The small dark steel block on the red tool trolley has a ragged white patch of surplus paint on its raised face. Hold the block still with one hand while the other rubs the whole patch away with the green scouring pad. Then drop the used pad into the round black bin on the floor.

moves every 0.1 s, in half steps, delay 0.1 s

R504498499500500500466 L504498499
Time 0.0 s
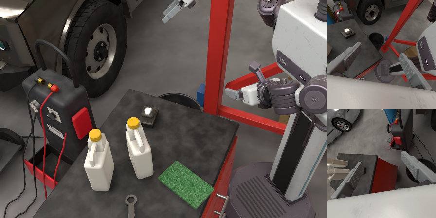C547 R497699567426565481504532595104e592651625 L558684445478559577595497530104e624667361

R509492490503496497500
R518482476508490494500
R527472455515482489500
R535466440520476484500 L502500499
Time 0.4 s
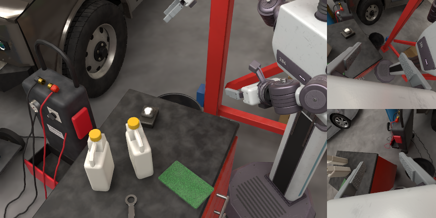C547 R499697564429567480501529596087e591650624 L558683445478559577595497530104e624667361

R531474429518472484500
R523488421509470488500
R506512413496470493500
R493534410482468496500
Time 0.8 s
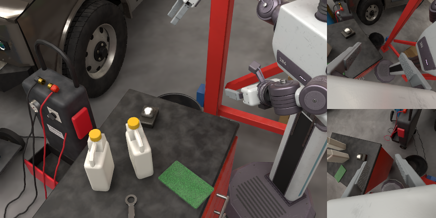C547 R504694550439576475485520597070e582640619 L558684445478559578595497530104e624667361

R481552405474468498500
R477558406471468499500
R477558404473468502500
R482554401473468502500
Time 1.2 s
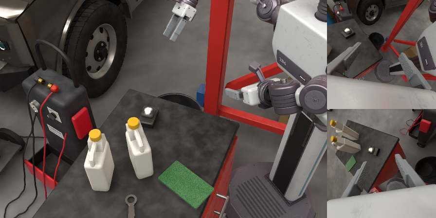C547 R500704532449571451466535587070e568654620 L558684445478559577595497530104e624667361

R490550397473468502500
R494546396471468501500
R498544397481470504500
R500544395495474505500
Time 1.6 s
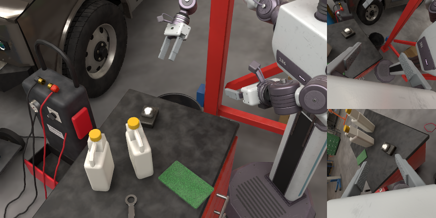C547 R497713514460561432450548572070e557673617 L558684445478559577595497530104e624667361

R505542390506476508500
R509540385514476511500
R514536382516476512500
R520530381516476512500e418538376
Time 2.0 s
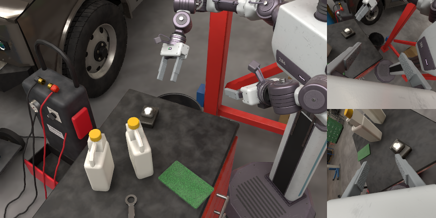C547 R497722491470560426434543562070e539699600 L558684445478559577595497530104e624667361

R523528384514476511500e431510385
R523528384514476511500e438494389
R521526386516476512500e443488384
R520526388516476512500e451480379
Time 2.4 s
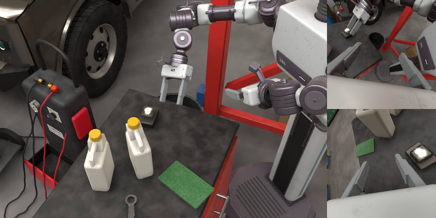C547 R501728467478566428422532553070e524703577 L558684445478559577595497530104e625667360

R520526388518474512500e458478381
R520526390518470512500e468474375
R520522390520468513500e474464375
R522522390519468515500e484462369
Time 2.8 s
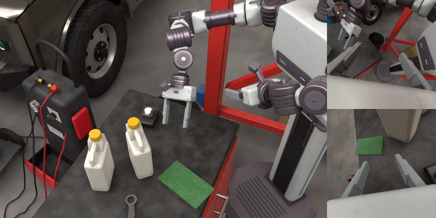C547 R504734445486573433411519540070e516698553 L558684445478559577595497530104e624667361

R520520390519468515500
R520520390519466515500
R517524395518470512500
R514530405516474512500
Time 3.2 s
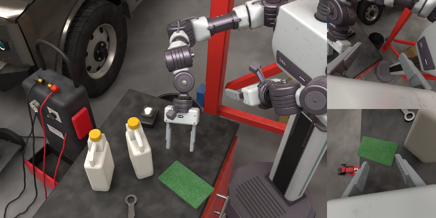C547 R508738423492580441402506521070e514691527 L558684445478559577595497530104e625667360

R509540420510482509500
R500546440505490505500
R495548462
R494544474
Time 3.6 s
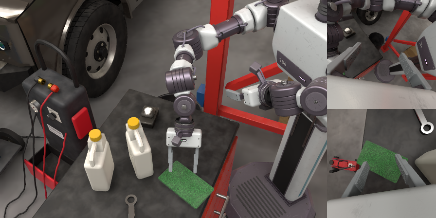C547 R509747407494584446400499509070e519688507 L558684444478559578595497530104e625667360

R495528485
R499512494
hold
R501500504
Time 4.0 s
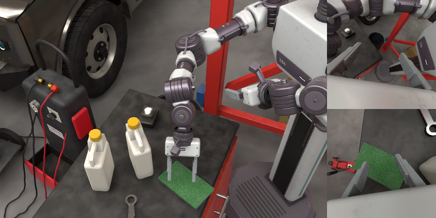C547 R508752404494584446400500510070e522691503 L558684445478559578595497530104e624667361

hold
R503502505
R511512505
R518522504
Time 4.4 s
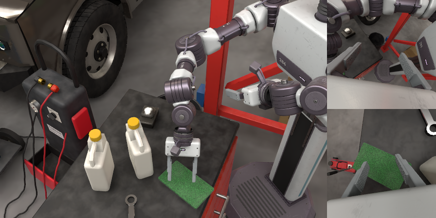C547 R508752404494584446400500510070e522691503 L558684445478559578595497530104e625667361

R520526503
R518522502
R514518503
R509514504
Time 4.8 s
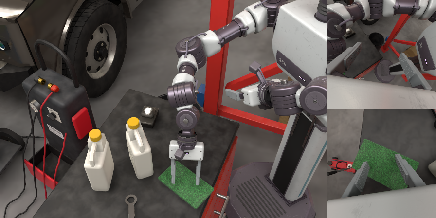C547 R511757404494584446400500510070e522695503 L558684445478559578595497530104e625667360

R503508505
R503508505
R501506504
R503508505500502500500
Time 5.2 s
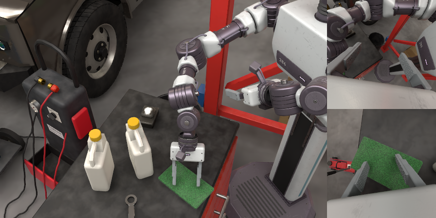C547 R512759404494584446401500510070e522696503 L558684445478559578595497530104e624667361

R502508509500508500500
R501508515500516498500
R499508522502526499500
R499508531502532499500
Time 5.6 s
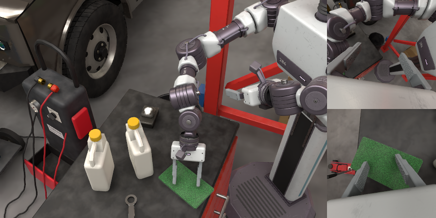C547 R512759404492583445401500515070e522698504 L558684445478559578595497530104e625667360

R499508537502538499500
R499508539502538499500
R496508536502540499500
R496508534502540499500
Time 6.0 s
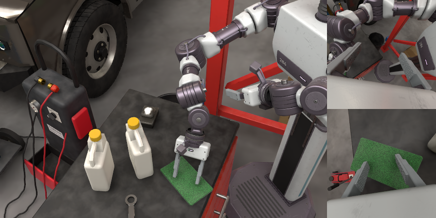C547 R512759409478583449408500539070e522700507 L558684445478559578595497530104e624667361

R498508533502538499500
R498508534503538497500
R498508536503538497500
R499508537503538497500
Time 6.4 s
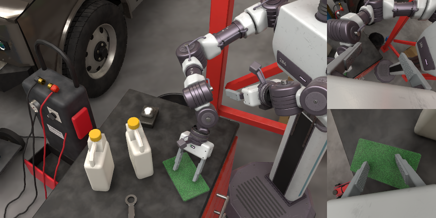C547 R511759414466583455421501561070e523701506 L558684444478559578595497530104e624667361

R500508535502534499500
R501508531502528499500
hold
R503508515503508497500
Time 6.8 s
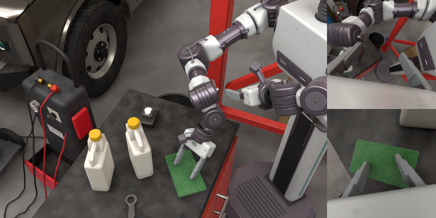C547 R510759418458583463434500575070e524702503 L558684445478559578595497530104e624667361

hold
hold
R501498504500500500509
R501492504500494498500
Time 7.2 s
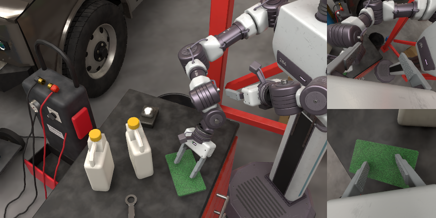C547 R510759419458583463435500576070e525701502 L558684445478559578595497530104e624667361

R501486504503488497500e490480508
R498482501503476497500e481464520
R499482498503468497500e477460527
R499488498501462496500e477468536
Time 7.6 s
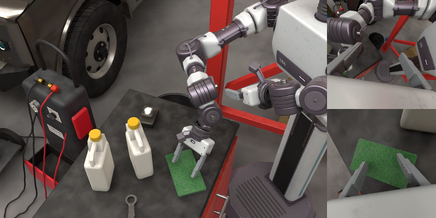C547 R510757419463584460427500568079e523698504 L558684445478559578595497530104e624667361

R501494496501458496500e482478533
R501496496500458498500
R499498498500458498500
R500498498500460498500
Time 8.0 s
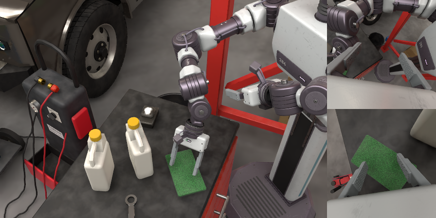C547 R510756417477585453411501546079e519693510 L558684445478559578595497530104e625667360

R499498498501460496500
R500498498501460496500
R500498498500458498500
R502498500500458498500
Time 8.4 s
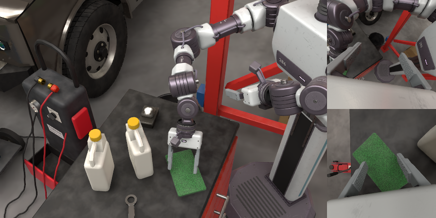C547 R509756416492586449402503520079e518692513 L558684445478559578595497530104e625667360

R500498500500458498500
R500498502503460497500
R501500502502460499500
R501498502500466498500
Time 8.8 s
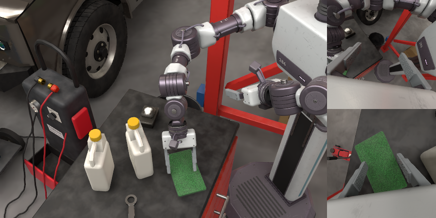C547 R509756416508587450400504492079e518689511 L558684445478559578595497530104e625667360

R501498502500474498500
R501498502500486498500
R501498502500494500500
hold
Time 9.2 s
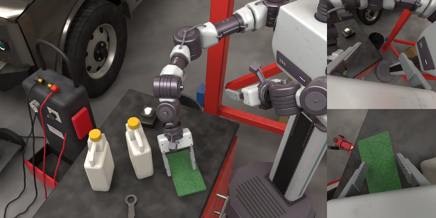C547 R509756415516587453403505477079e519686506 L558684445478559578595497530104e625667360

hold
R503498505
hold
hold
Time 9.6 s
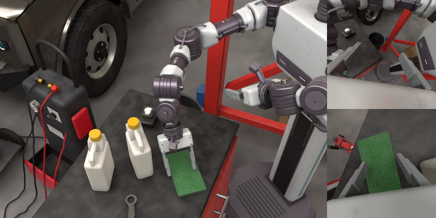C547 R509756416516587453403505476079e519685506 L558684445478559578595497530104e625667360

R503500503498500500500
R503502503
R503502503496498499500
R504502501
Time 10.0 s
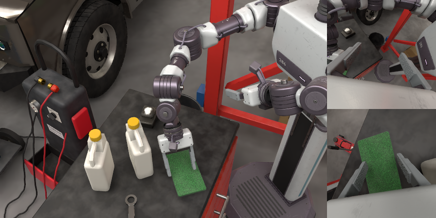C547 R509757415516586452403505476079e519686507 L558684445478559578595497530104e625667360

R503506503
R503510503
R503512505
R503510505
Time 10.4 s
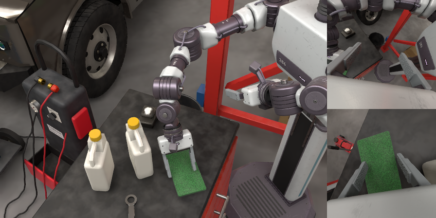C547 R509758415517586451403505475079e519687507 L558684445478559578595497530104e625667360

R503510505
R501508504
R501498504
hold
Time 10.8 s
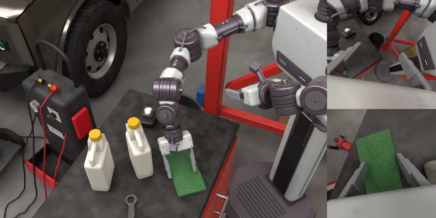C547 R509760415517585451403505475079e519688507 L558684445478559578595497530104e625667360

hold
R501498502
hold
hold
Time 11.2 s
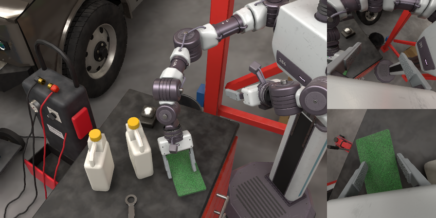C547 R509760415517586451403505475079e519688507 L558684445478559578595497530104e625667360

R503498503
R505502503
R509504504500500500488
R513506505
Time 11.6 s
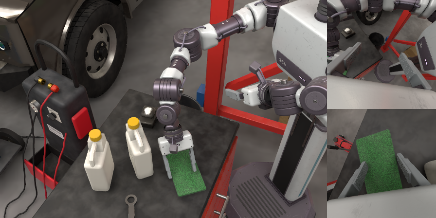C547 R509760415517586451403505475079e519688507 L558684445478559578595497530104e625667360

R519508505500500500477
R521508505
R518508504500500502490
R516508504500500500490
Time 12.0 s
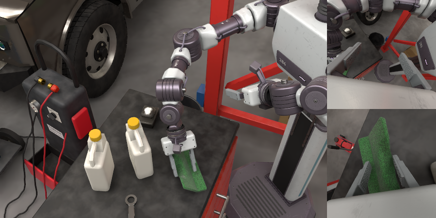C547 R512760416517586451403505475058e519689508 L558684445478559578595497530104e625667360

R519508505500500500490
R524510504500500500490
R524510504500500500490
R524510504500500500490
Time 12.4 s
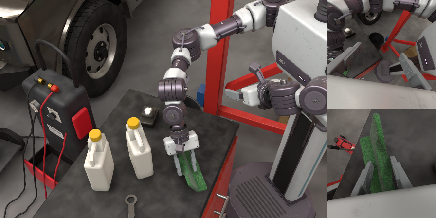C547 R514761416517585451403505476045e519690510 L558684445478559578595497530104e625667360

R521510505500500500490
R516508504500498500490
R510508502500500500490
R503506503500500500490
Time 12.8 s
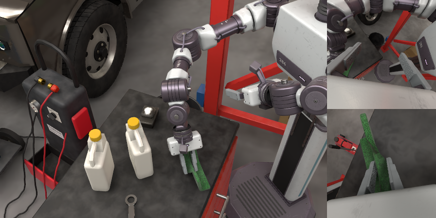C547 R517761416517586451403505475026e519691510 L558684445478559578595497530104e625667360

R504506501498500500490
R504506501498500500490
R502506500500500502490
hold
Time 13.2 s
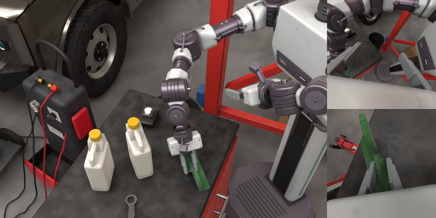C547 R517761416518586451403506475025e519691510 L558684445478559578595497530104e625667361

R501504502
R501492504
R501476506
R497454514
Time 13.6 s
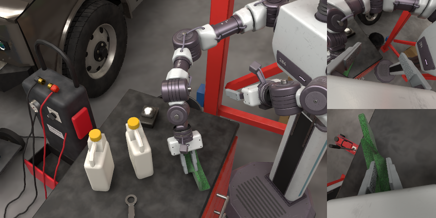C547 R518761416517586452403505475025e519691510 L558684445478559578595497530104e625667361

R496442526
R492440535
R491450537
R494470527
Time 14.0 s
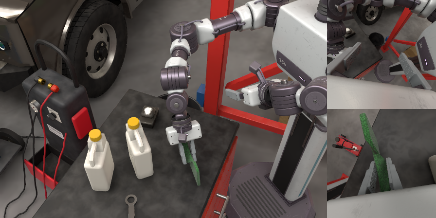C547 R516750420516586451403504475025e517686514 L558684445478559578595497530104e624667361

hold
hold
hold
hold
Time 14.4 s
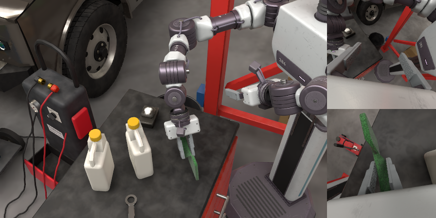C547 R515748423517586451403505475025e516684517 L558684445478559578595497530104e625667360

hold
R504496507
hold
hold
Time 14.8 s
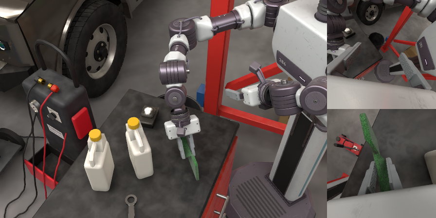C547 R516748423517586451403505475025e516684517 L558684445478559578595497530104e625667360

hold
R489488522500506500500
R473476543498512500500 L499502504500498500500
R455462569498516500500 L484518515501490502500
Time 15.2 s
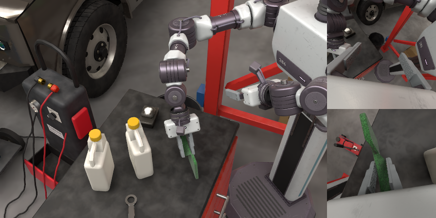C547 R514747425515586451403505477025e515684518 L558684444478559578595497530104e625667360

R447456584500520498500 L467536527501482504500
R442452589500522498500 L450558537503472505500
R442452589500522500500 L437572541504464507500
R442456589500522500500e496464579 L431580541506460508500
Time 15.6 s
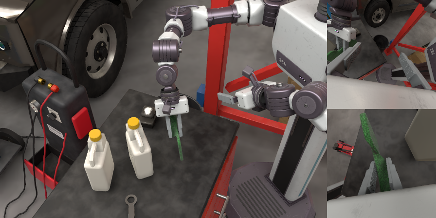C547 R504738440509585449401505491025e513680533 L551692449466557575590498543104e623671361

R442456589500522500500e500462578 L429580541506458510500
R441464593500524500500 L429580541506458510500
R441474595500524500500 L428578543506458510500
R438486598500526500500 L428576543506460508500
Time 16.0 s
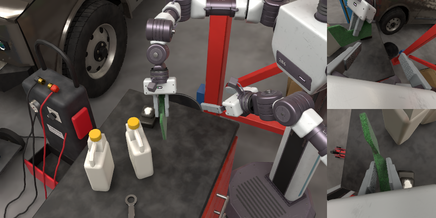C547 R492731458501585448400505506025e513674549 L536708457444552564576501565104e615683363

R438494596500526500500 L429574541504462507500
R447498584500522500500 L429572539504464507500
R460498565500518500500 L429572539504466507500
R479498536 L430572537504468507500e457596568
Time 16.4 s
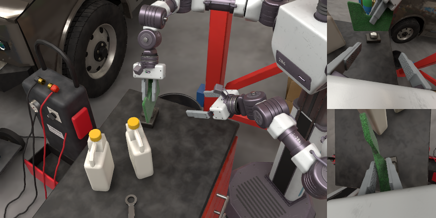C547 R480730475493585448403506522025e515674563 L522722465427547550557501582104e602698372

L430568537504468507500
L430568535504468507500
R505498497 L432566535504468507500
L432568533503470507500e489592588
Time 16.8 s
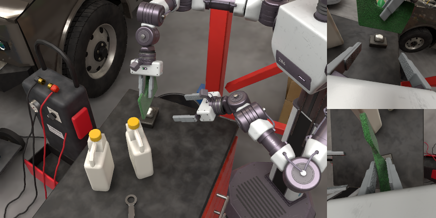C547 R478730478492585448403506525025e516674566 L508736472417542535539501592104e595717386

L435564530503474507500e483562580
L440558521501482504500
L447550514
L455538508
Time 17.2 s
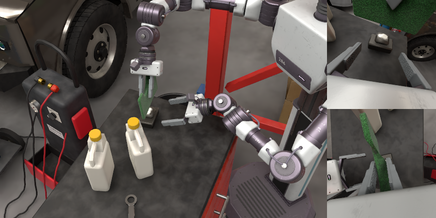C547 R478730479491585448403505525025e516674566 L495748478411540523525500597104e592730402

L466532506
L481516504
hold
hold
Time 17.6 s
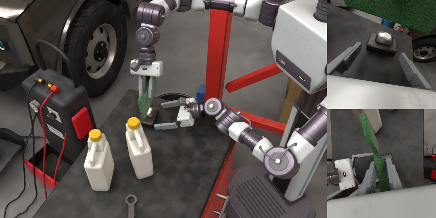C547 R478730478492585448403506525025e516674566 L489754480411540523525500597104e589731407

hold
hold
hold
hold
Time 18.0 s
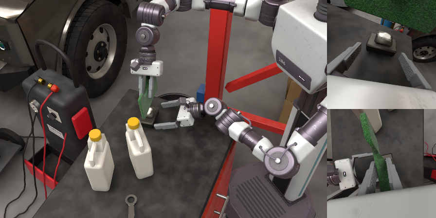C547 R478730478492585448403505525025e516674566 L489754480411539523525500597104e589731407

R505498495 L505496497
hold
hold
L504498499
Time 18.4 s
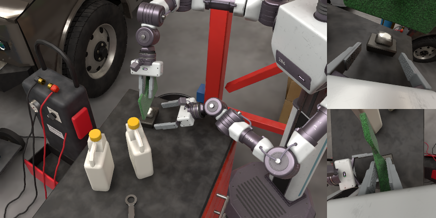C547 R478730478492585448403505525025e516674565 L489754479411539523525500597104e589731407

hold
hold
R506502499 L497506503
R509506498500502500500 L490512506500502500500
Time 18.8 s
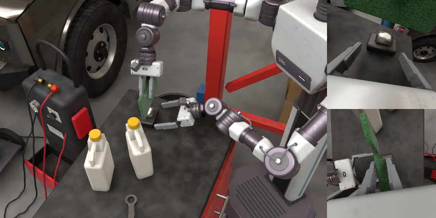C547 R478730478492585448403506525025e516674565 L489754480411539523525500597104e589731406

R513510497 L484514508
R513512497 L480510508500502500500
R515514497 L480508508
R515514497500502500500 L480506506
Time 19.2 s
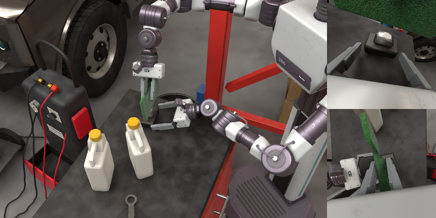C547 R480732477491585448404506526025e516675566 L485756481411540524526500597104e588731409

R515512497 L483504504
R513510499 L487502503
L495498503
L500498500
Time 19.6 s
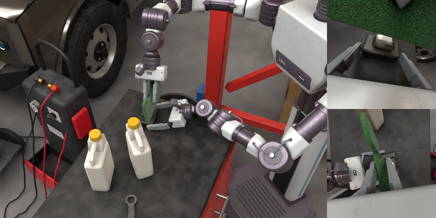C547 R482735477491585448404506527025e517677567 L481758482411540524526500596104e586731412

hold
R505498497 L502498499502500500460
L504498499501500502460
L504498499500500502460
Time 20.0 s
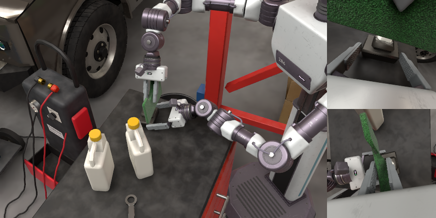C547 R482735477491585448404506527025e517677567 L481758482411539524526500596100e585731412

L504498499500500500460
L504498501500502500490
L504498501500502500490
L504498501500500500490
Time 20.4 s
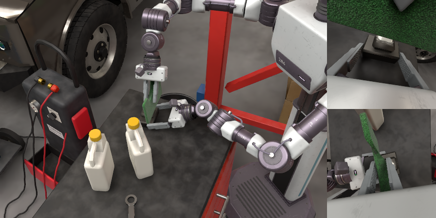C547 R482735477491585448404506527025e516677567 L481758482411539524526500596094e586731412

hold
hold
hold
hold
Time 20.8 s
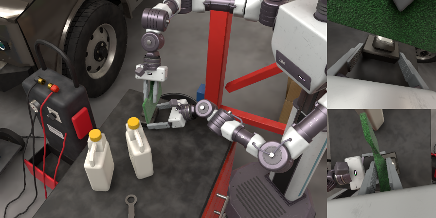C547 R482735477491585448404506527025e517677567 L481758482411539524526500597093e586731412

hold
hold
hold
R500508500
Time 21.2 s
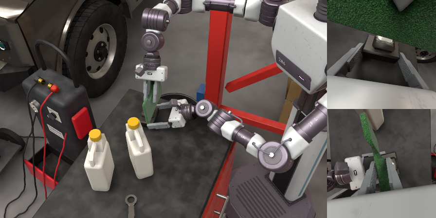C547 R482735477491585448404506527025e517677567 L481758482411539524526500597093e586731412

R498520500
R496528501
R494528501
R493524503
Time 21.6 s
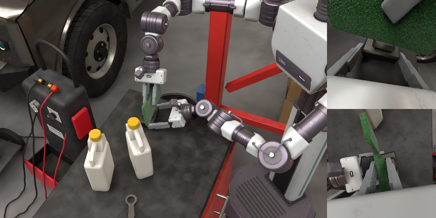C547 R480739477491585448404506527025e516679567 L481758482411539524526500597093e586731412

R491520502
R486512505
R483516504
R483518504
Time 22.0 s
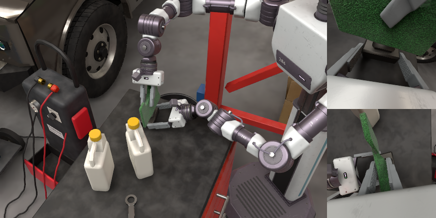C547 R478741478491585449404506526025e516680566 L481758482411539524526500597093e586731412

R485516503
R486506505
R491504504 L502498499
R493506503
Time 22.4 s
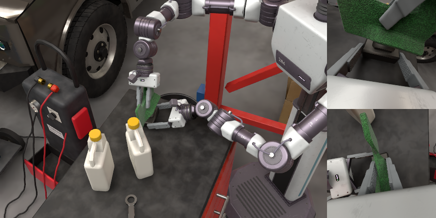C547 R474744479491585448404506527025e516681565 L481758482411539524526500596093e586731412

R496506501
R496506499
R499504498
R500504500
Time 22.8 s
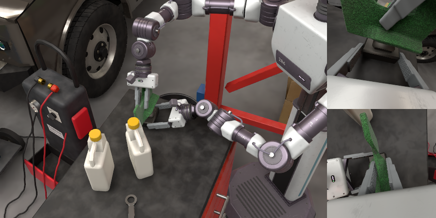C547 R472746479491585449404506527025e516682565 L481758482411539524526500596093e586731412

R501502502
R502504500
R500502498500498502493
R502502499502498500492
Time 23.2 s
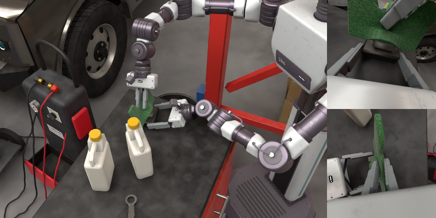C547 R472747480491585448404506527016e516682565 L481758482411539524526500596093e586731412

R504502501502500500492
R504502501500500500494
R504502499500500502494
R502500499500500500494
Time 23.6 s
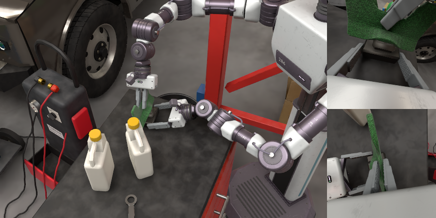C547 R472747480491585449404506526012e516682564 L481758482411539524526500596093e586731412

hold
hold
R505498497500500502500
hold
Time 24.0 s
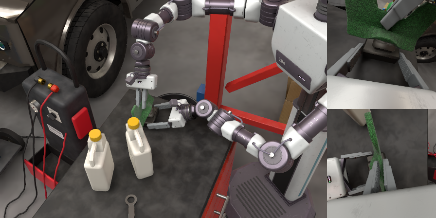C547 R472747480492586449404506526012e516682564 L481758482411539524526500596093e586731412

R504500499
hold
hold
hold
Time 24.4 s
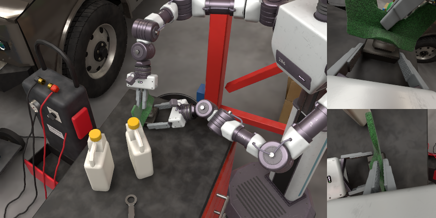C547 R472747480491585449404505526012e516682564 L481758482411539524526500596093e586731412

hold
hold
hold
hold
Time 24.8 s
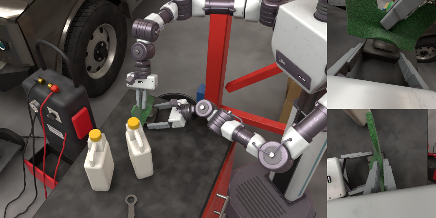C547 R472747480491585449404505526012e516682564 L481758482411539524526500596093e586731412

R503500497
R506502493
R508502494
R513504499
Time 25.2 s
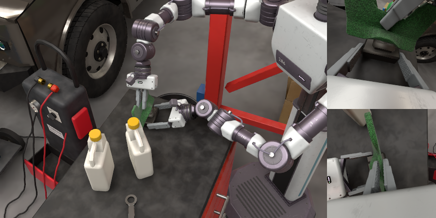C547 R472747480491585449404505526012e516682564 L481758482411539524526500597093e586731412

R513504499
R512504493
R510506492
R513506499
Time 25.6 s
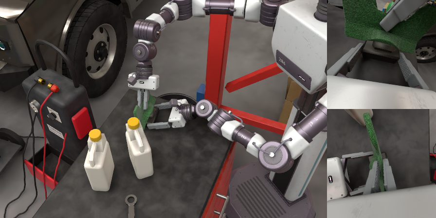C547 R473747479491585449404505526012e516683565 L481758482411539524526500597093e586731412

R513504497
R509504488
R504506482
R501506488
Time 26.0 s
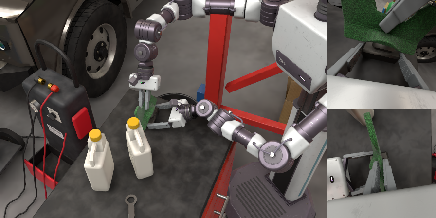C547 R475747479491585449404505526012e516683565 L481758482411539524526500597093e586731412

R501504496
R504504509
R508504518
R513504522
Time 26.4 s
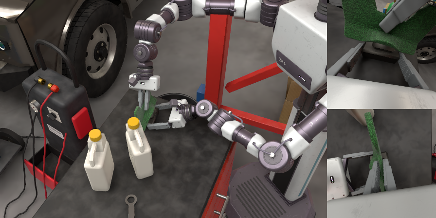C547 R474747479491585449404505526012e516683564 L481758482411539524526500597093e586731412

R514504510
R513504491
R506506475 L501498496
R497506462
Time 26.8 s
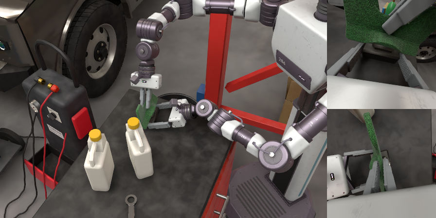C547 R476747480490585448404505526012e517683567 L482758483411539524526500596093e586731412

R489506469
R488504483
R489502504 L505498512
R496502524
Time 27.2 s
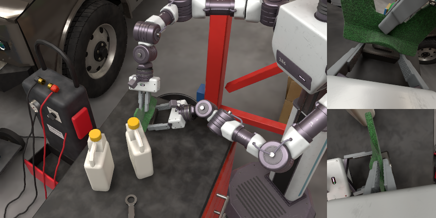C547 R474748477492587451404506526012e515682562 L481758481411539522524500597093e585731412

R509502533
R520504529 L507498506
R522504509
R520504484
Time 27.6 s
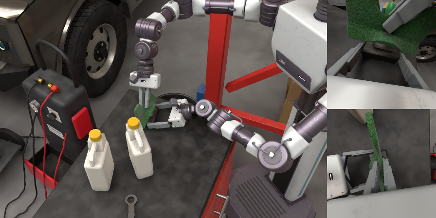C547 R475747481490585448404505526012e517683568 L482758483412539525527500596093e585731412

R509506469
R495506460
R485506468 L499498494
R481504485
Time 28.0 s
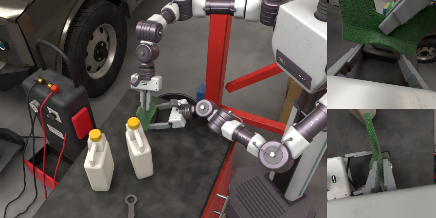C547 R476748477492586450404506526012e516683564 L481758481411540523525500597093e586731412

R482502506
R494502525
R511502533
R524504530
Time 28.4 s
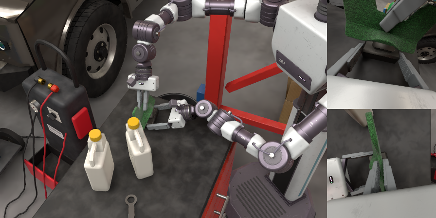C547 R473748479491586449404506526012e516683564 L481758482411539524526500597093e585731412

R527504508
R522506485 L501498494
R510506467
R494506457
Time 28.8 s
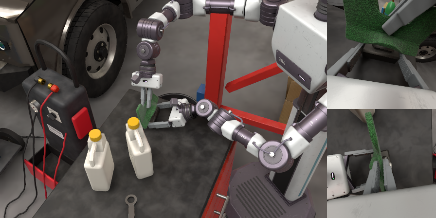C547 R477747480491585448404505526012e517684568 L482758483412539525527500596093e586731412

R483506467
R479504485 L503498505
R482504508
R494502527
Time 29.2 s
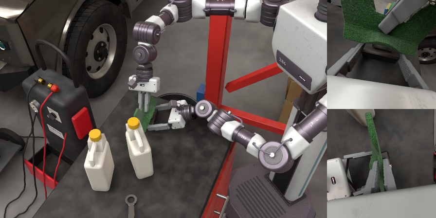C547 R474748477492587451404506526012e515683561 L481758480411539522524500597093e585731412

R510502535
R522504530 L506498508
R523504507
R516504485
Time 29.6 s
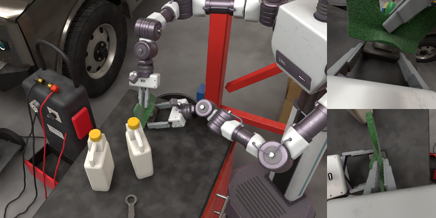C547 R475747481490585448404505526012e517683568 L482758483412539525527500596093e585731412

R508506475
hold
hold
hold
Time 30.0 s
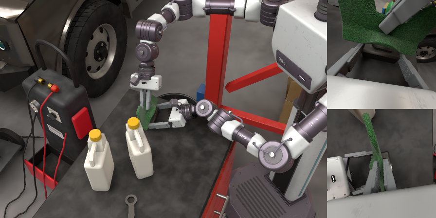C547 R476748479491586449404505526012e516683565 L482758482411539524526500596093e586731412

hold
hold
hold
hold
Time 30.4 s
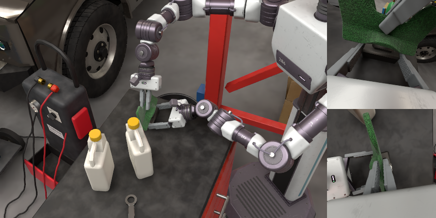C547 R476747479491585449404505526012e516683565 L481758482411539524526500596093e586731412

hold
hold
R507494497
R509488496
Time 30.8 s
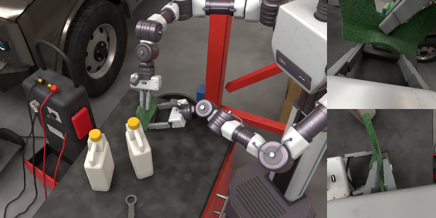C547 R476747479491585449404505526012e516683565 L481758482411539524526500597093e586731412

R512474495
R511460496
R505446497
R498438500
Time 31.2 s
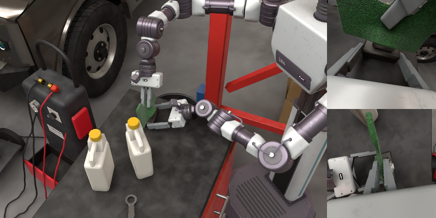C547 R477744478491586449404505526012e516682566 L481758482411539524526500597093e586731412

R494444501
R491454502
R494474501
hold
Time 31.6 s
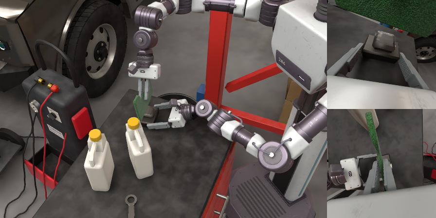C547 R475733479491585449404505526012e516676565 L481758482411539524526500597093e585731412

hold
R504498499
hold
R497500503
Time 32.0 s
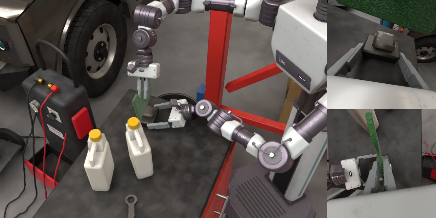C547 R475732478491585449404505526012e516676564 L481758482411539524526500597093e586731412

R486504509
R474514514502500500500
R467526517
R472536516
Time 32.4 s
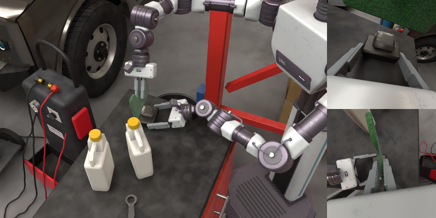C547 R471734481491586449404505526012e516676564 L481758482411539524526500597093e586731412

R483542512
R494540507
R505536503
R510526500
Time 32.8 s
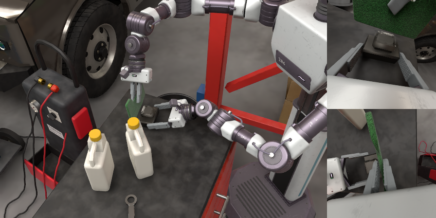C547 R467742483491586449404505526012e515679563 L481758482411539524526500597093e586731412

R515520497
R511512496
R510508494
R507506497
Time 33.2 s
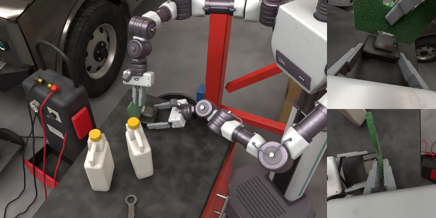C547 R469746482491586449404505526012e516682564 L481758482411539524526500597093e586731412

R508504502
R506502501
R505502497
R503502497
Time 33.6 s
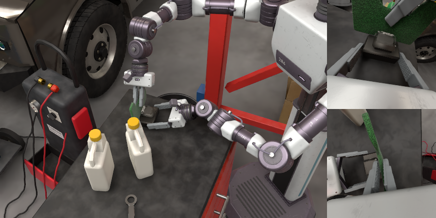C547 R469747482490585449404505526012e516682565 L481758482411539524526500596093e586731412

R505502503
R505504503
R505504497
hold
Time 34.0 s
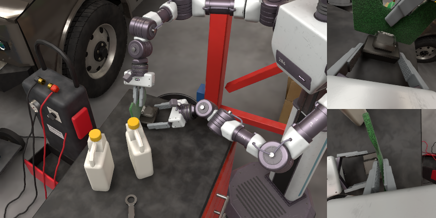C547 R469747482490585449404505526012e516682565 L481758482411539524526500596093e585731412

R504502501
hold
R504502499
R505500495
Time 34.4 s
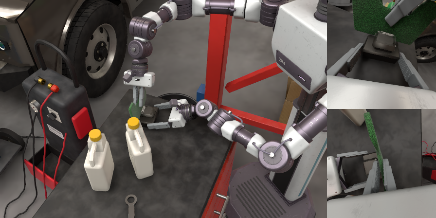C547 R469747482490585449404505526012e516682565 L481758482411539524526500596093e586731412

R508496492
R513492489
R517486488
R521488489
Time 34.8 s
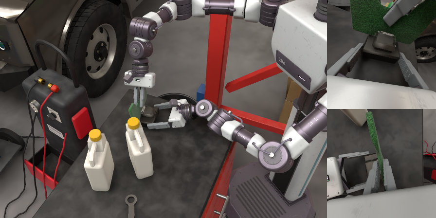C547 R470746481491586449404505526012e516682564 L481758482411539524526500596093e586731412

R523494489
R523500489
R518502492
R514504493
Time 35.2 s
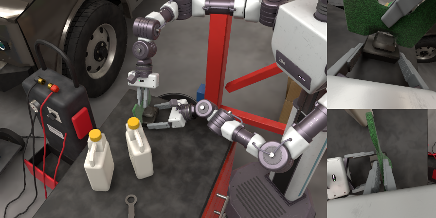C547 R474745479491586450404505526012e516682564 L481758482411539524526500597093e586731412

R512506495
R510504494
R510504494
hold
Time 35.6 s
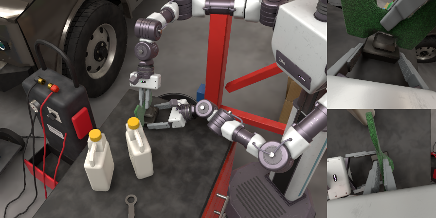C547 R475746479491586450404505526012e516683564 L481758482411539524526500597093e586731412

R505506497
R504506499
hold
hold
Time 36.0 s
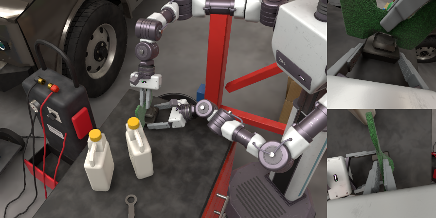C547 R476746479491586450404505526012e516683564 L481758482411539524526500597093e586731412

hold
hold
hold
hold
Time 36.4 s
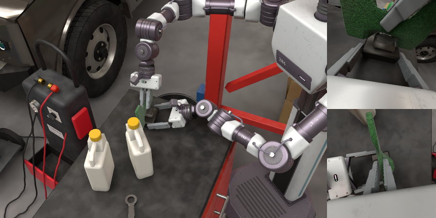C547 R476746479491586450404505526012e516683565 L481758482411539524526500597093e586731412

R502506499
R501506496496500499500
R499504494
R499504496494498501500
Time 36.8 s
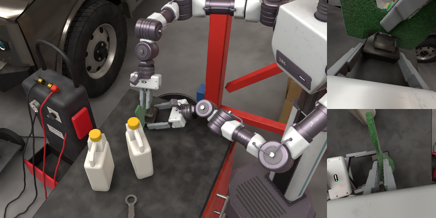C547 R476746479491586450404505526012e516683564 L481758482411539524526500597093e586731412

R500504500
R501504496496500501500
R502506490
R503506495
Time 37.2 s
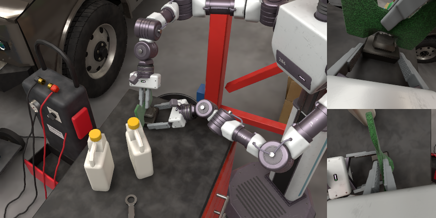C547 R475746479492586449404506526012e516683565 L481758482411539524526500597093e586731412

R504504499
R501502494
R501504486
R499504477
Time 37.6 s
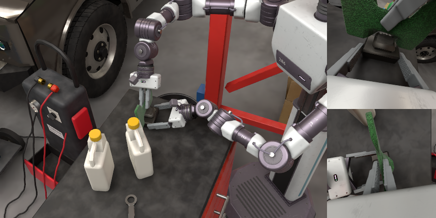C547 R475746479492586450404506526012e516683565 L481758482411539524526500597093e586731412

R497504470
R497502470
R500502473
R501500486
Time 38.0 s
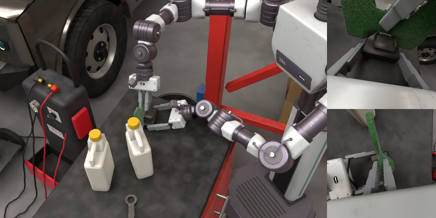C547 R475746476492587452404506526012e515682561 L481758480410539521523500597093e586731412

R505500497
R508500510
R511502523
R510504529
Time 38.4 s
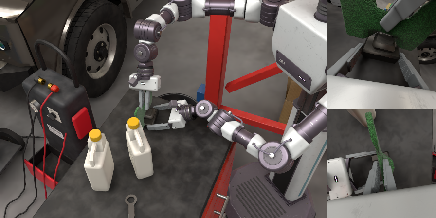C547 R475746477491586450404505526012e515683563 L481758481411539523524500597093e586731412

R511506529
R511506523 L502498499
R511506513
R508508500
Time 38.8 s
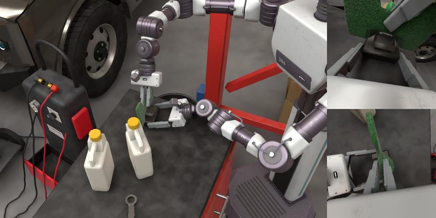C547 R476746481491585448404505526012e517683569 L482758484411539525527500596093e585731412

R507508487
R505508472
R499506461
R499506461
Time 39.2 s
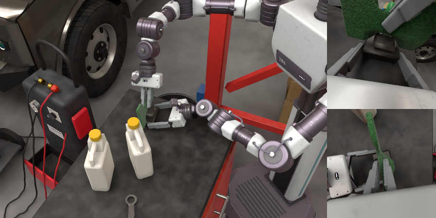C547 R477746479491586449404506526012e517683566 L482758483411539524526500596093e586731412

R502500467 L503498503
R510502482
R515502497
R518502512
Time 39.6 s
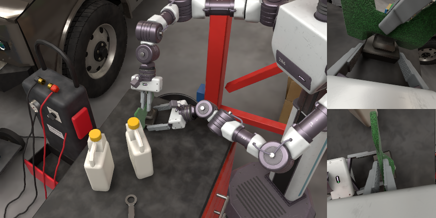C547 R477747476491586450404505526012e515683562 L481758480411539521523500597093e586731412

R518502527 L506498516
R518502529
R515504524
R511506505
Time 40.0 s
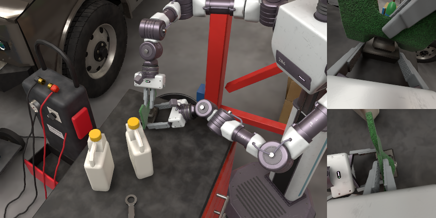C547 R480747480491585448404505526012e517684569 L481758483411539525527500596093e585731412

R507506487
R505506472
R499506463
R500504467
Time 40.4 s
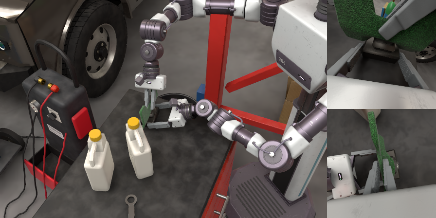C547 R480747478491585449404506526012e517685567 L481758483411540524526500597093e585731412

R502502476 L503498503
R506502493
R508500508 L507498516500506502500
R508500510
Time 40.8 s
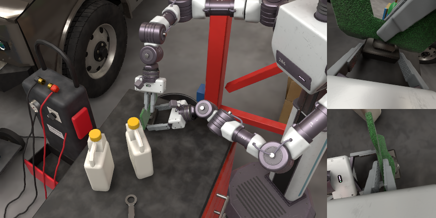C547 R480748475491586450404505526012e516684564 L481758481411540522524500597093e586731412

R507502506
L505498505
hold
hold
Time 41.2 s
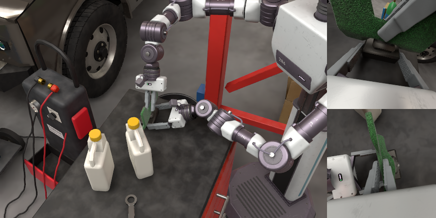C547 R481747477491585449404505526012e517685566 L481758482411540524526500597093e586731412

hold
hold
L503498503
hold
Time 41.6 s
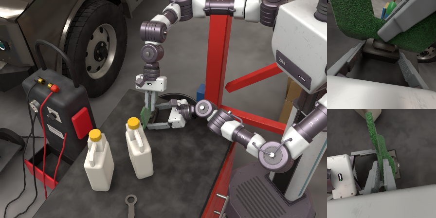C547 R481748477491585449404505526012e517685566 L481758482411540524526500597093e585731412

R502498499500500500500
R502492500
R500486502
R495476503
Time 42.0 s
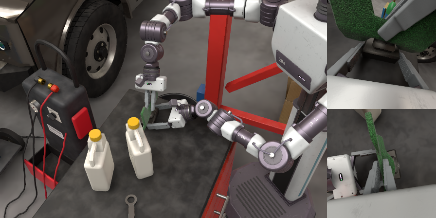C547 R480747477491586449404505526012e516685566 L481758482411540524526500597093e586731412

R490464506
R488450505
R489442504
R491442502
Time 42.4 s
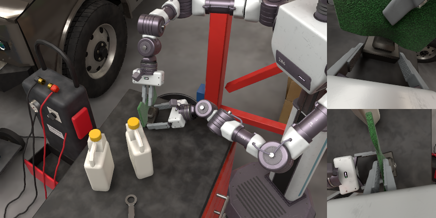C547 R478741478491585449404506526012e516681566 L481758482411539524526500596093e585731412

R496452501
R500470500e496478493
R502484500e497484495
hold
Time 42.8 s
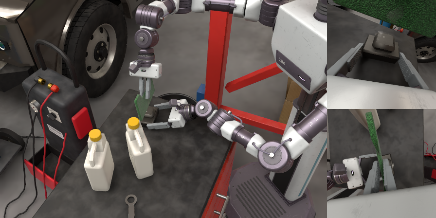C547 R477732478491585449404506526012e516676565 L481758482411539524526500596093e585731412

hold
R504500499
hold
R502500499
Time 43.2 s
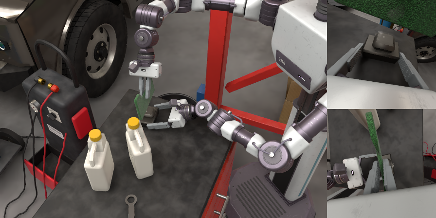C547 R476732478491585449404506526012e516675565 L481758482411540524526500596093e586731412

R493504504
R481512510
R470522515
R465532516500500502500
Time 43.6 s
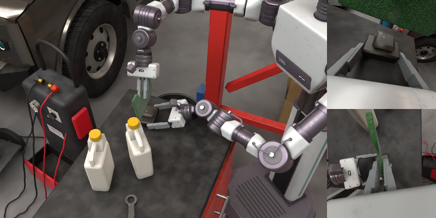C547 R474733480491585449404506526012e516675565 L481758482411539524527500596093e586731412

R472540514
R483546510
R499544504
R506538501
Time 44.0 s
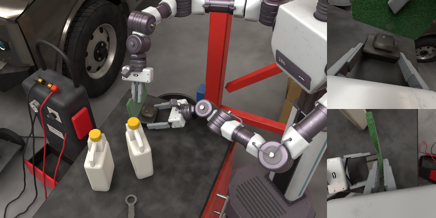C547 R468742482491585449403505526012e516679564 L481758482411539524527500596093e586731412

R513528499
R511520498
R512516495
R508520494
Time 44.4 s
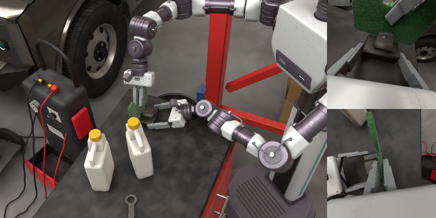C547 R469746482490585449403505526012e516682565 L481758482411539524526500596093e586731412

R506520499
R505520503
R504520501
R505520497
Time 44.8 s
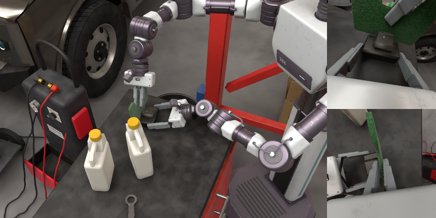C547 R470746482490586449403504526012e516681564 L481758482411539524526500597093e585731412

R506520499
R507520504
R504518501
R503518497
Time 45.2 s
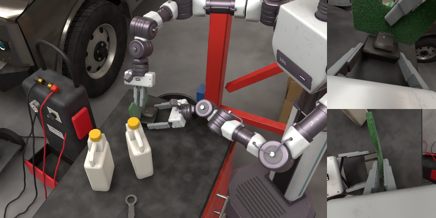C547 R470746482490586449403504526012e516682564 L481758482411539524526500597093e585731412

R506514493
R509506490
R514500483
R520494478
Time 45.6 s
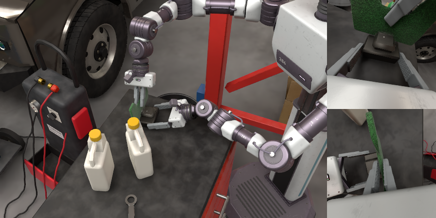C547 R470746482491586450404505526012e516681563 L481758482411539524526500597093e585731412

R528494478
R531492481
R531496483
R528500484
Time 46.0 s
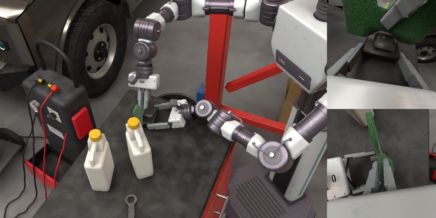C547 R474746478490586450404505526012e516682564 L481758482411539524526500597093e586731412

R522504485
R517506488
R513504489
R511506490
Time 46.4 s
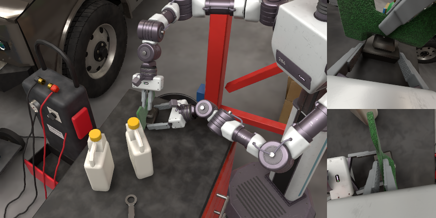C547 R478747477490586449404504526012e516683565 L481758482411539523525500597093e586731412

R508508494
R505510497
R503510495
R502510490
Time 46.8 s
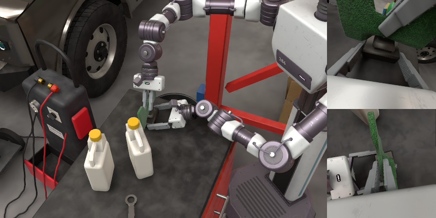C547 R478747477490585448404505526012e516684566 L481758482411539523525500597093e586731412

R503510497
R508510502
R507510497
R505510489
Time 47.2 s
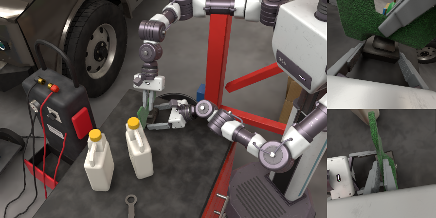C547 R479747477490585448404505526012e516684566 L481758481411539523525500597093e586731412

R506510493
R510510500
R510510500
R507508496
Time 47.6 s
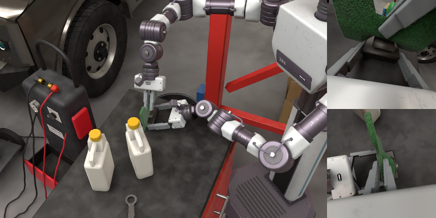C547 R480747477490585448403505526012e517684566 L481758481411539523525500597093e586731412

R503500497
R500492498
R496478501
R495460503
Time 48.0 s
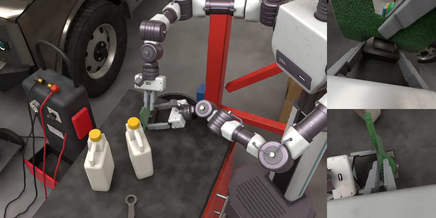C547 R479746477491586449404505526012e516684566 L481758482411539524526500597093e586731412

R495446505
R495440505
R495444505
R498450501
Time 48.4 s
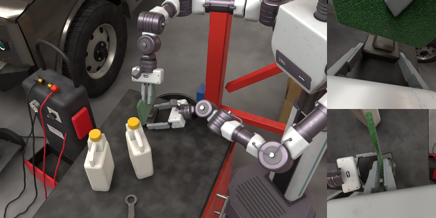C547 R478737478491585448403505526012e516679566 L481758482411539524526500596093e586731412

R500468500
hold
hold
hold
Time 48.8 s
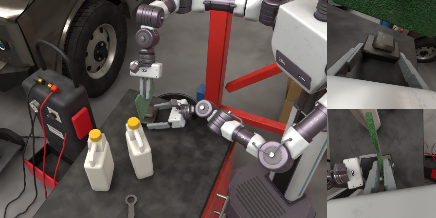C547 R477732478491585449404505526012e516676565 L481758482411539524526500596093e586731412

R506500528502506500500 L504498501500500500511
R509500558502514500500
R513502593504522501500
R517504611504526501500 L506496499
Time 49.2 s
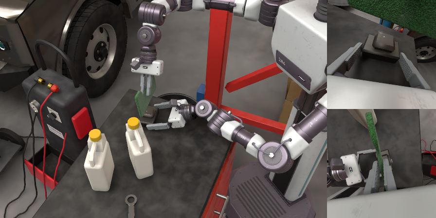C547 R477732485487586450405504532012e517676570 L481758482411539524526500596103e586731412

R517508619506528501500 L515494495
R517510621508530502500 L525490490
R516516617508530502500 L538486486
R518526615506530501500 L549482485
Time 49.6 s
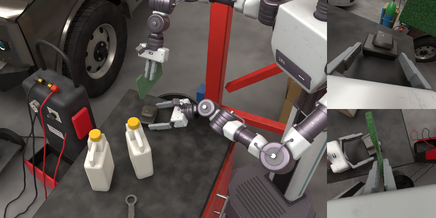C547 R480734509477587457413502549012e526677588 L484756482411539524526500596104e587731410

R518542613504530499500 L562472482
R519554609502530499500 L570460482
R518566599503530497500 L577446479
R520576591501532496500 L582438476
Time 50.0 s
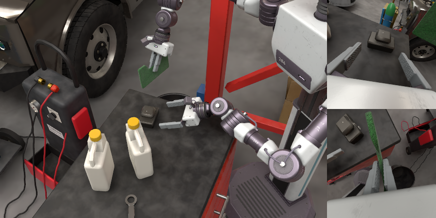C547 R483743530470588464425501566012e538679603 L496751478411539524526500596104e592731403

R520584581499532496500 L586432475
R519590574499530496500 L584434477
R518594570499528496500 L573444480
R518598572499528496500 L558454483
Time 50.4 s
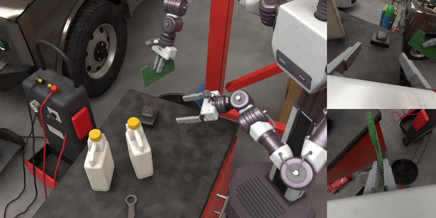C547 R486757544466589470438503579012e548680611 L510740475411539524527500596104e598729394

R518598570499528498500 L533472489
R516596570500530498500
R517598568500530500500
R517596568502530500500
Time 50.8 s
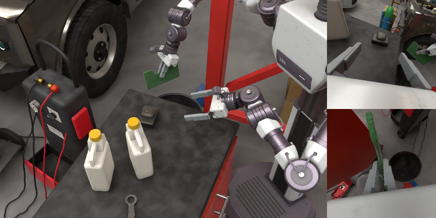C547 R489779560463590478458505590012e553682614 L518734472411539524526500596104e598725390

R517596566502528500500
R518596564502530500500
R517600566502530500500
R517600566504530501500e480544479
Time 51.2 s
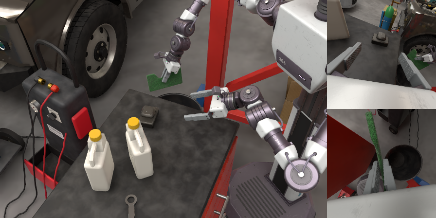C547 R492799573460591486477504597012e553687614 L517734472411539524526500596104e598725390

R515598565502530500500e477550474
R514596563502530500500e478556470
R517598566502530500500e483566467
R519600566504530501500
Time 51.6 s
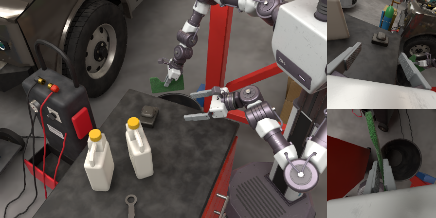C547 R494819587459591496497503600012e549696609 L517734472411539524526500596104e598724390

R519600566504530501500
R518600564504530501500
R518598564502530500500
R518596564502530500500
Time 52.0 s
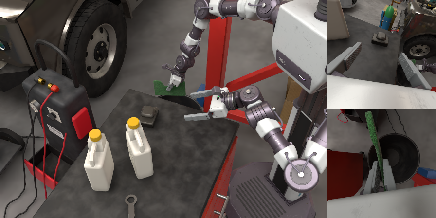C547 R497839600458591506517501599012e548711602 L517734472411539524526500596104e598725390

R515582557502526500500
R513564542502520499500 L504498499500500502500
R509536525502512500500
R506512508502506500500 L504500499
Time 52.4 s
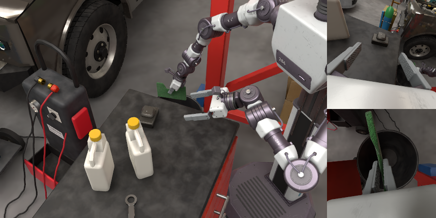C547 R499855610460591513532501595012e552730592 L517734472411539524526500596104e598725390

hold
hold
hold
hold
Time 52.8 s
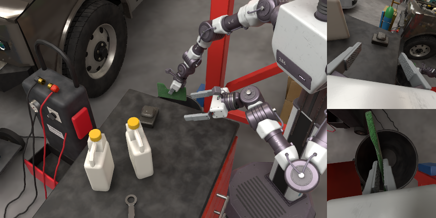C547 R500856611460591514533500594012e553733590 L517734472411539524526500596104e599726390

hold
R500496498
hold
hold
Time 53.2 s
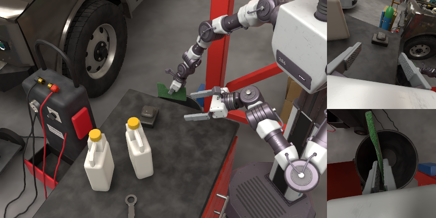C547 R500855611460591514533500594012e553733590 L517734472411539524526500596104e599726390

hold
hold
R502500500
R502506500e497510495 Le481484495
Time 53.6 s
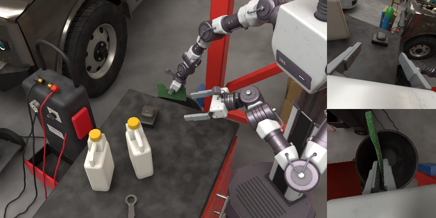C547 R500855610460591514533500594012e553733590 L517734472411539524526500596104e599726390

R502512499e497516497 L504498501
R502516499e498520500 Le462472495
R502518500e500524498 Le459470499
R504522501e500528498 L502498499e451458501
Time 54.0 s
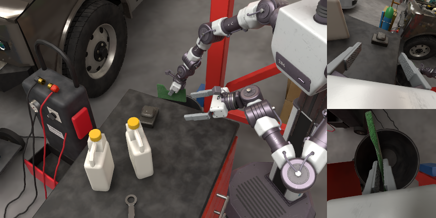C547 R500859610460591514533500594012e553735589 L517733473411539524526500596104e595723389

R502526499e499532498 Le445448506
R502530499e499536498 Le442438509
R502534499e499540496 L502500499500500498500e443434513
R502536499e499542496 Le448432519
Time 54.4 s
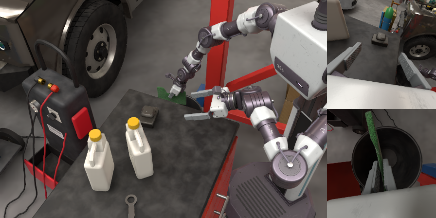C547 R500865611460591514533500594012e553741589 L518733473411538524527500596104e585714389

R502536499e499542498 Le456438520
R502536500e499542498 Le466446521
R502538500e500544498 Le475456519
R502538499e500544498 Le482464516
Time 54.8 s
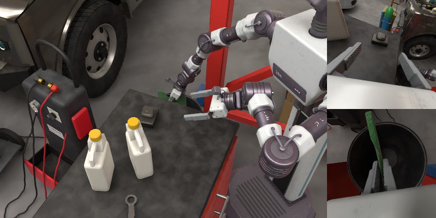C547 R500872611460591514533500594012e552749589 L517734473411539525527500596104e577703393

R502538499e500544498 Le488474516
R502534500e499540498 Le493482513
R502534499e499540496 L504498499e496488509
R502530499e499536496 Le501492506
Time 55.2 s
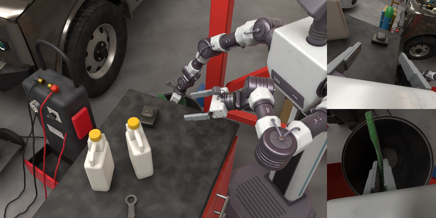C547 R500880611460591514533500594012e553757590 L517734472411539525527500596104e574697396

R502526499e501534496 Le501498504
R502524500e501532496 Le501502502
R502522499e499528496 L504500501e501504502
R502516499e499522496
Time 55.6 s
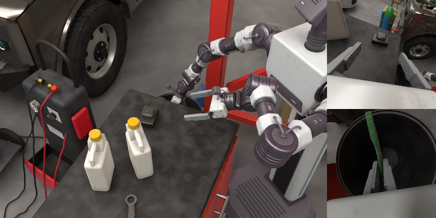C547 R500886611460591514533500594012e553763589 L517734472411539524527500596104e575695397

R502510499e499516498 L504500499
R502506500e501512496
hold
hold
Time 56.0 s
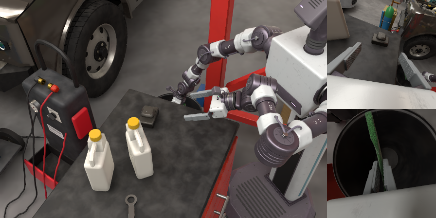C547 R500889611460591514533500594012e552766590 L517734472411539524526500596104e575695397

hold
R502498499500500500540
R502498499500500500540
R502498499500500500540
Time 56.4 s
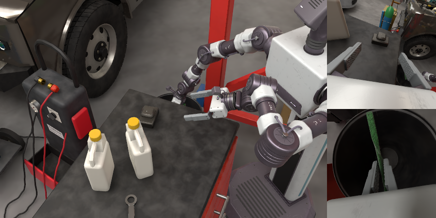C547 R500889611460591514533500594017e552766589 L517734472411539524526500596104e575695397

R502496499500500500540
hold
hold
hold
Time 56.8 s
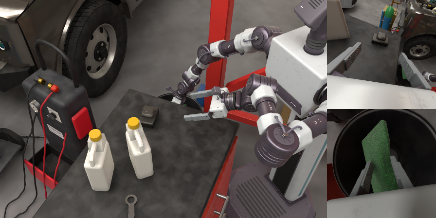C547 R500889611460591514533500594050e552766590 L517734472411539524526500596104e575695397

hold
hold
hold
R501492496500498500540
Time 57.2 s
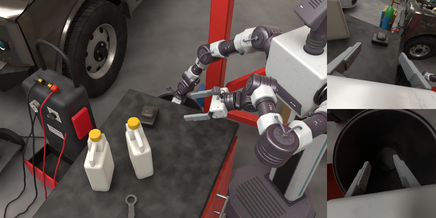C547 R500889611460591514533500594061e552766590 L517734472411539524526500596104e575695397

R499478487500494500540
R495460478500490502540
R495444468500486502538
R493438461498484500500
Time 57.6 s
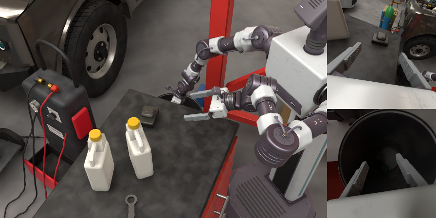C547 R499884608459591512529500596079e551761593 L517734472411539524526500596104e575695397

R493434459498482500500
R492438463498484500500
R495448470500486500500
R495462478500490500500
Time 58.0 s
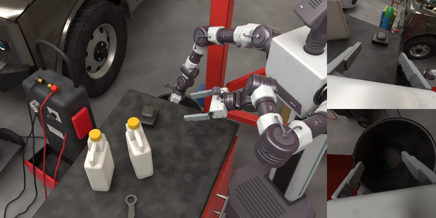C547 R498873601459591507519501598104e548748601 L517734472411539524526500596104e575695397

R501480488
hold
hold
hold
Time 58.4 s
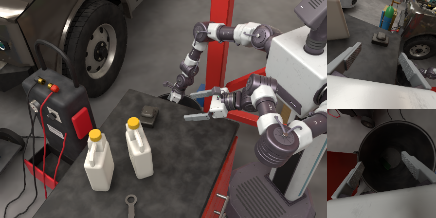C547 R497869599458591506515501599104e548744603 L517734472411539524526500596104e575695397

hold
hold
R502500500
hold
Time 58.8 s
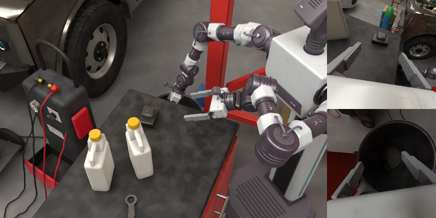C547 R497869599458591506515501599104e548744603 L517734472411539524526500596104e575695397

hold
hold
hold
hold
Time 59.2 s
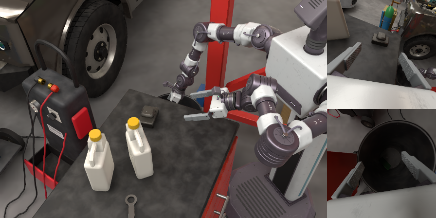C547 R497869599458591505515501599104e548744603 L517734472411539524526500596104e575695397

hold
hold
hold
hold
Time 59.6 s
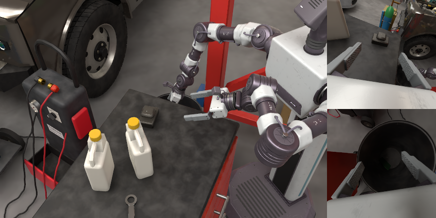C547 R497869599458591505515501599104e548744603 L517734472411539524526500596104e575695397

hold
hold
hold
hold
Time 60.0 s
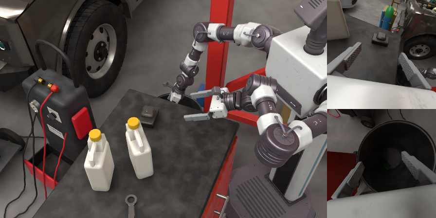C547 R497869599458591505515501599104e548744603 L517734472411539524526500596104e575695397

hold
hold
hold
hold
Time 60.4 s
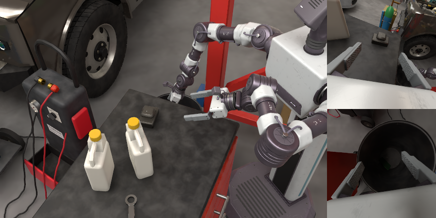C547 R497869599458591505515501599104e548744603 L517734472411539524526500596104e575695397

done
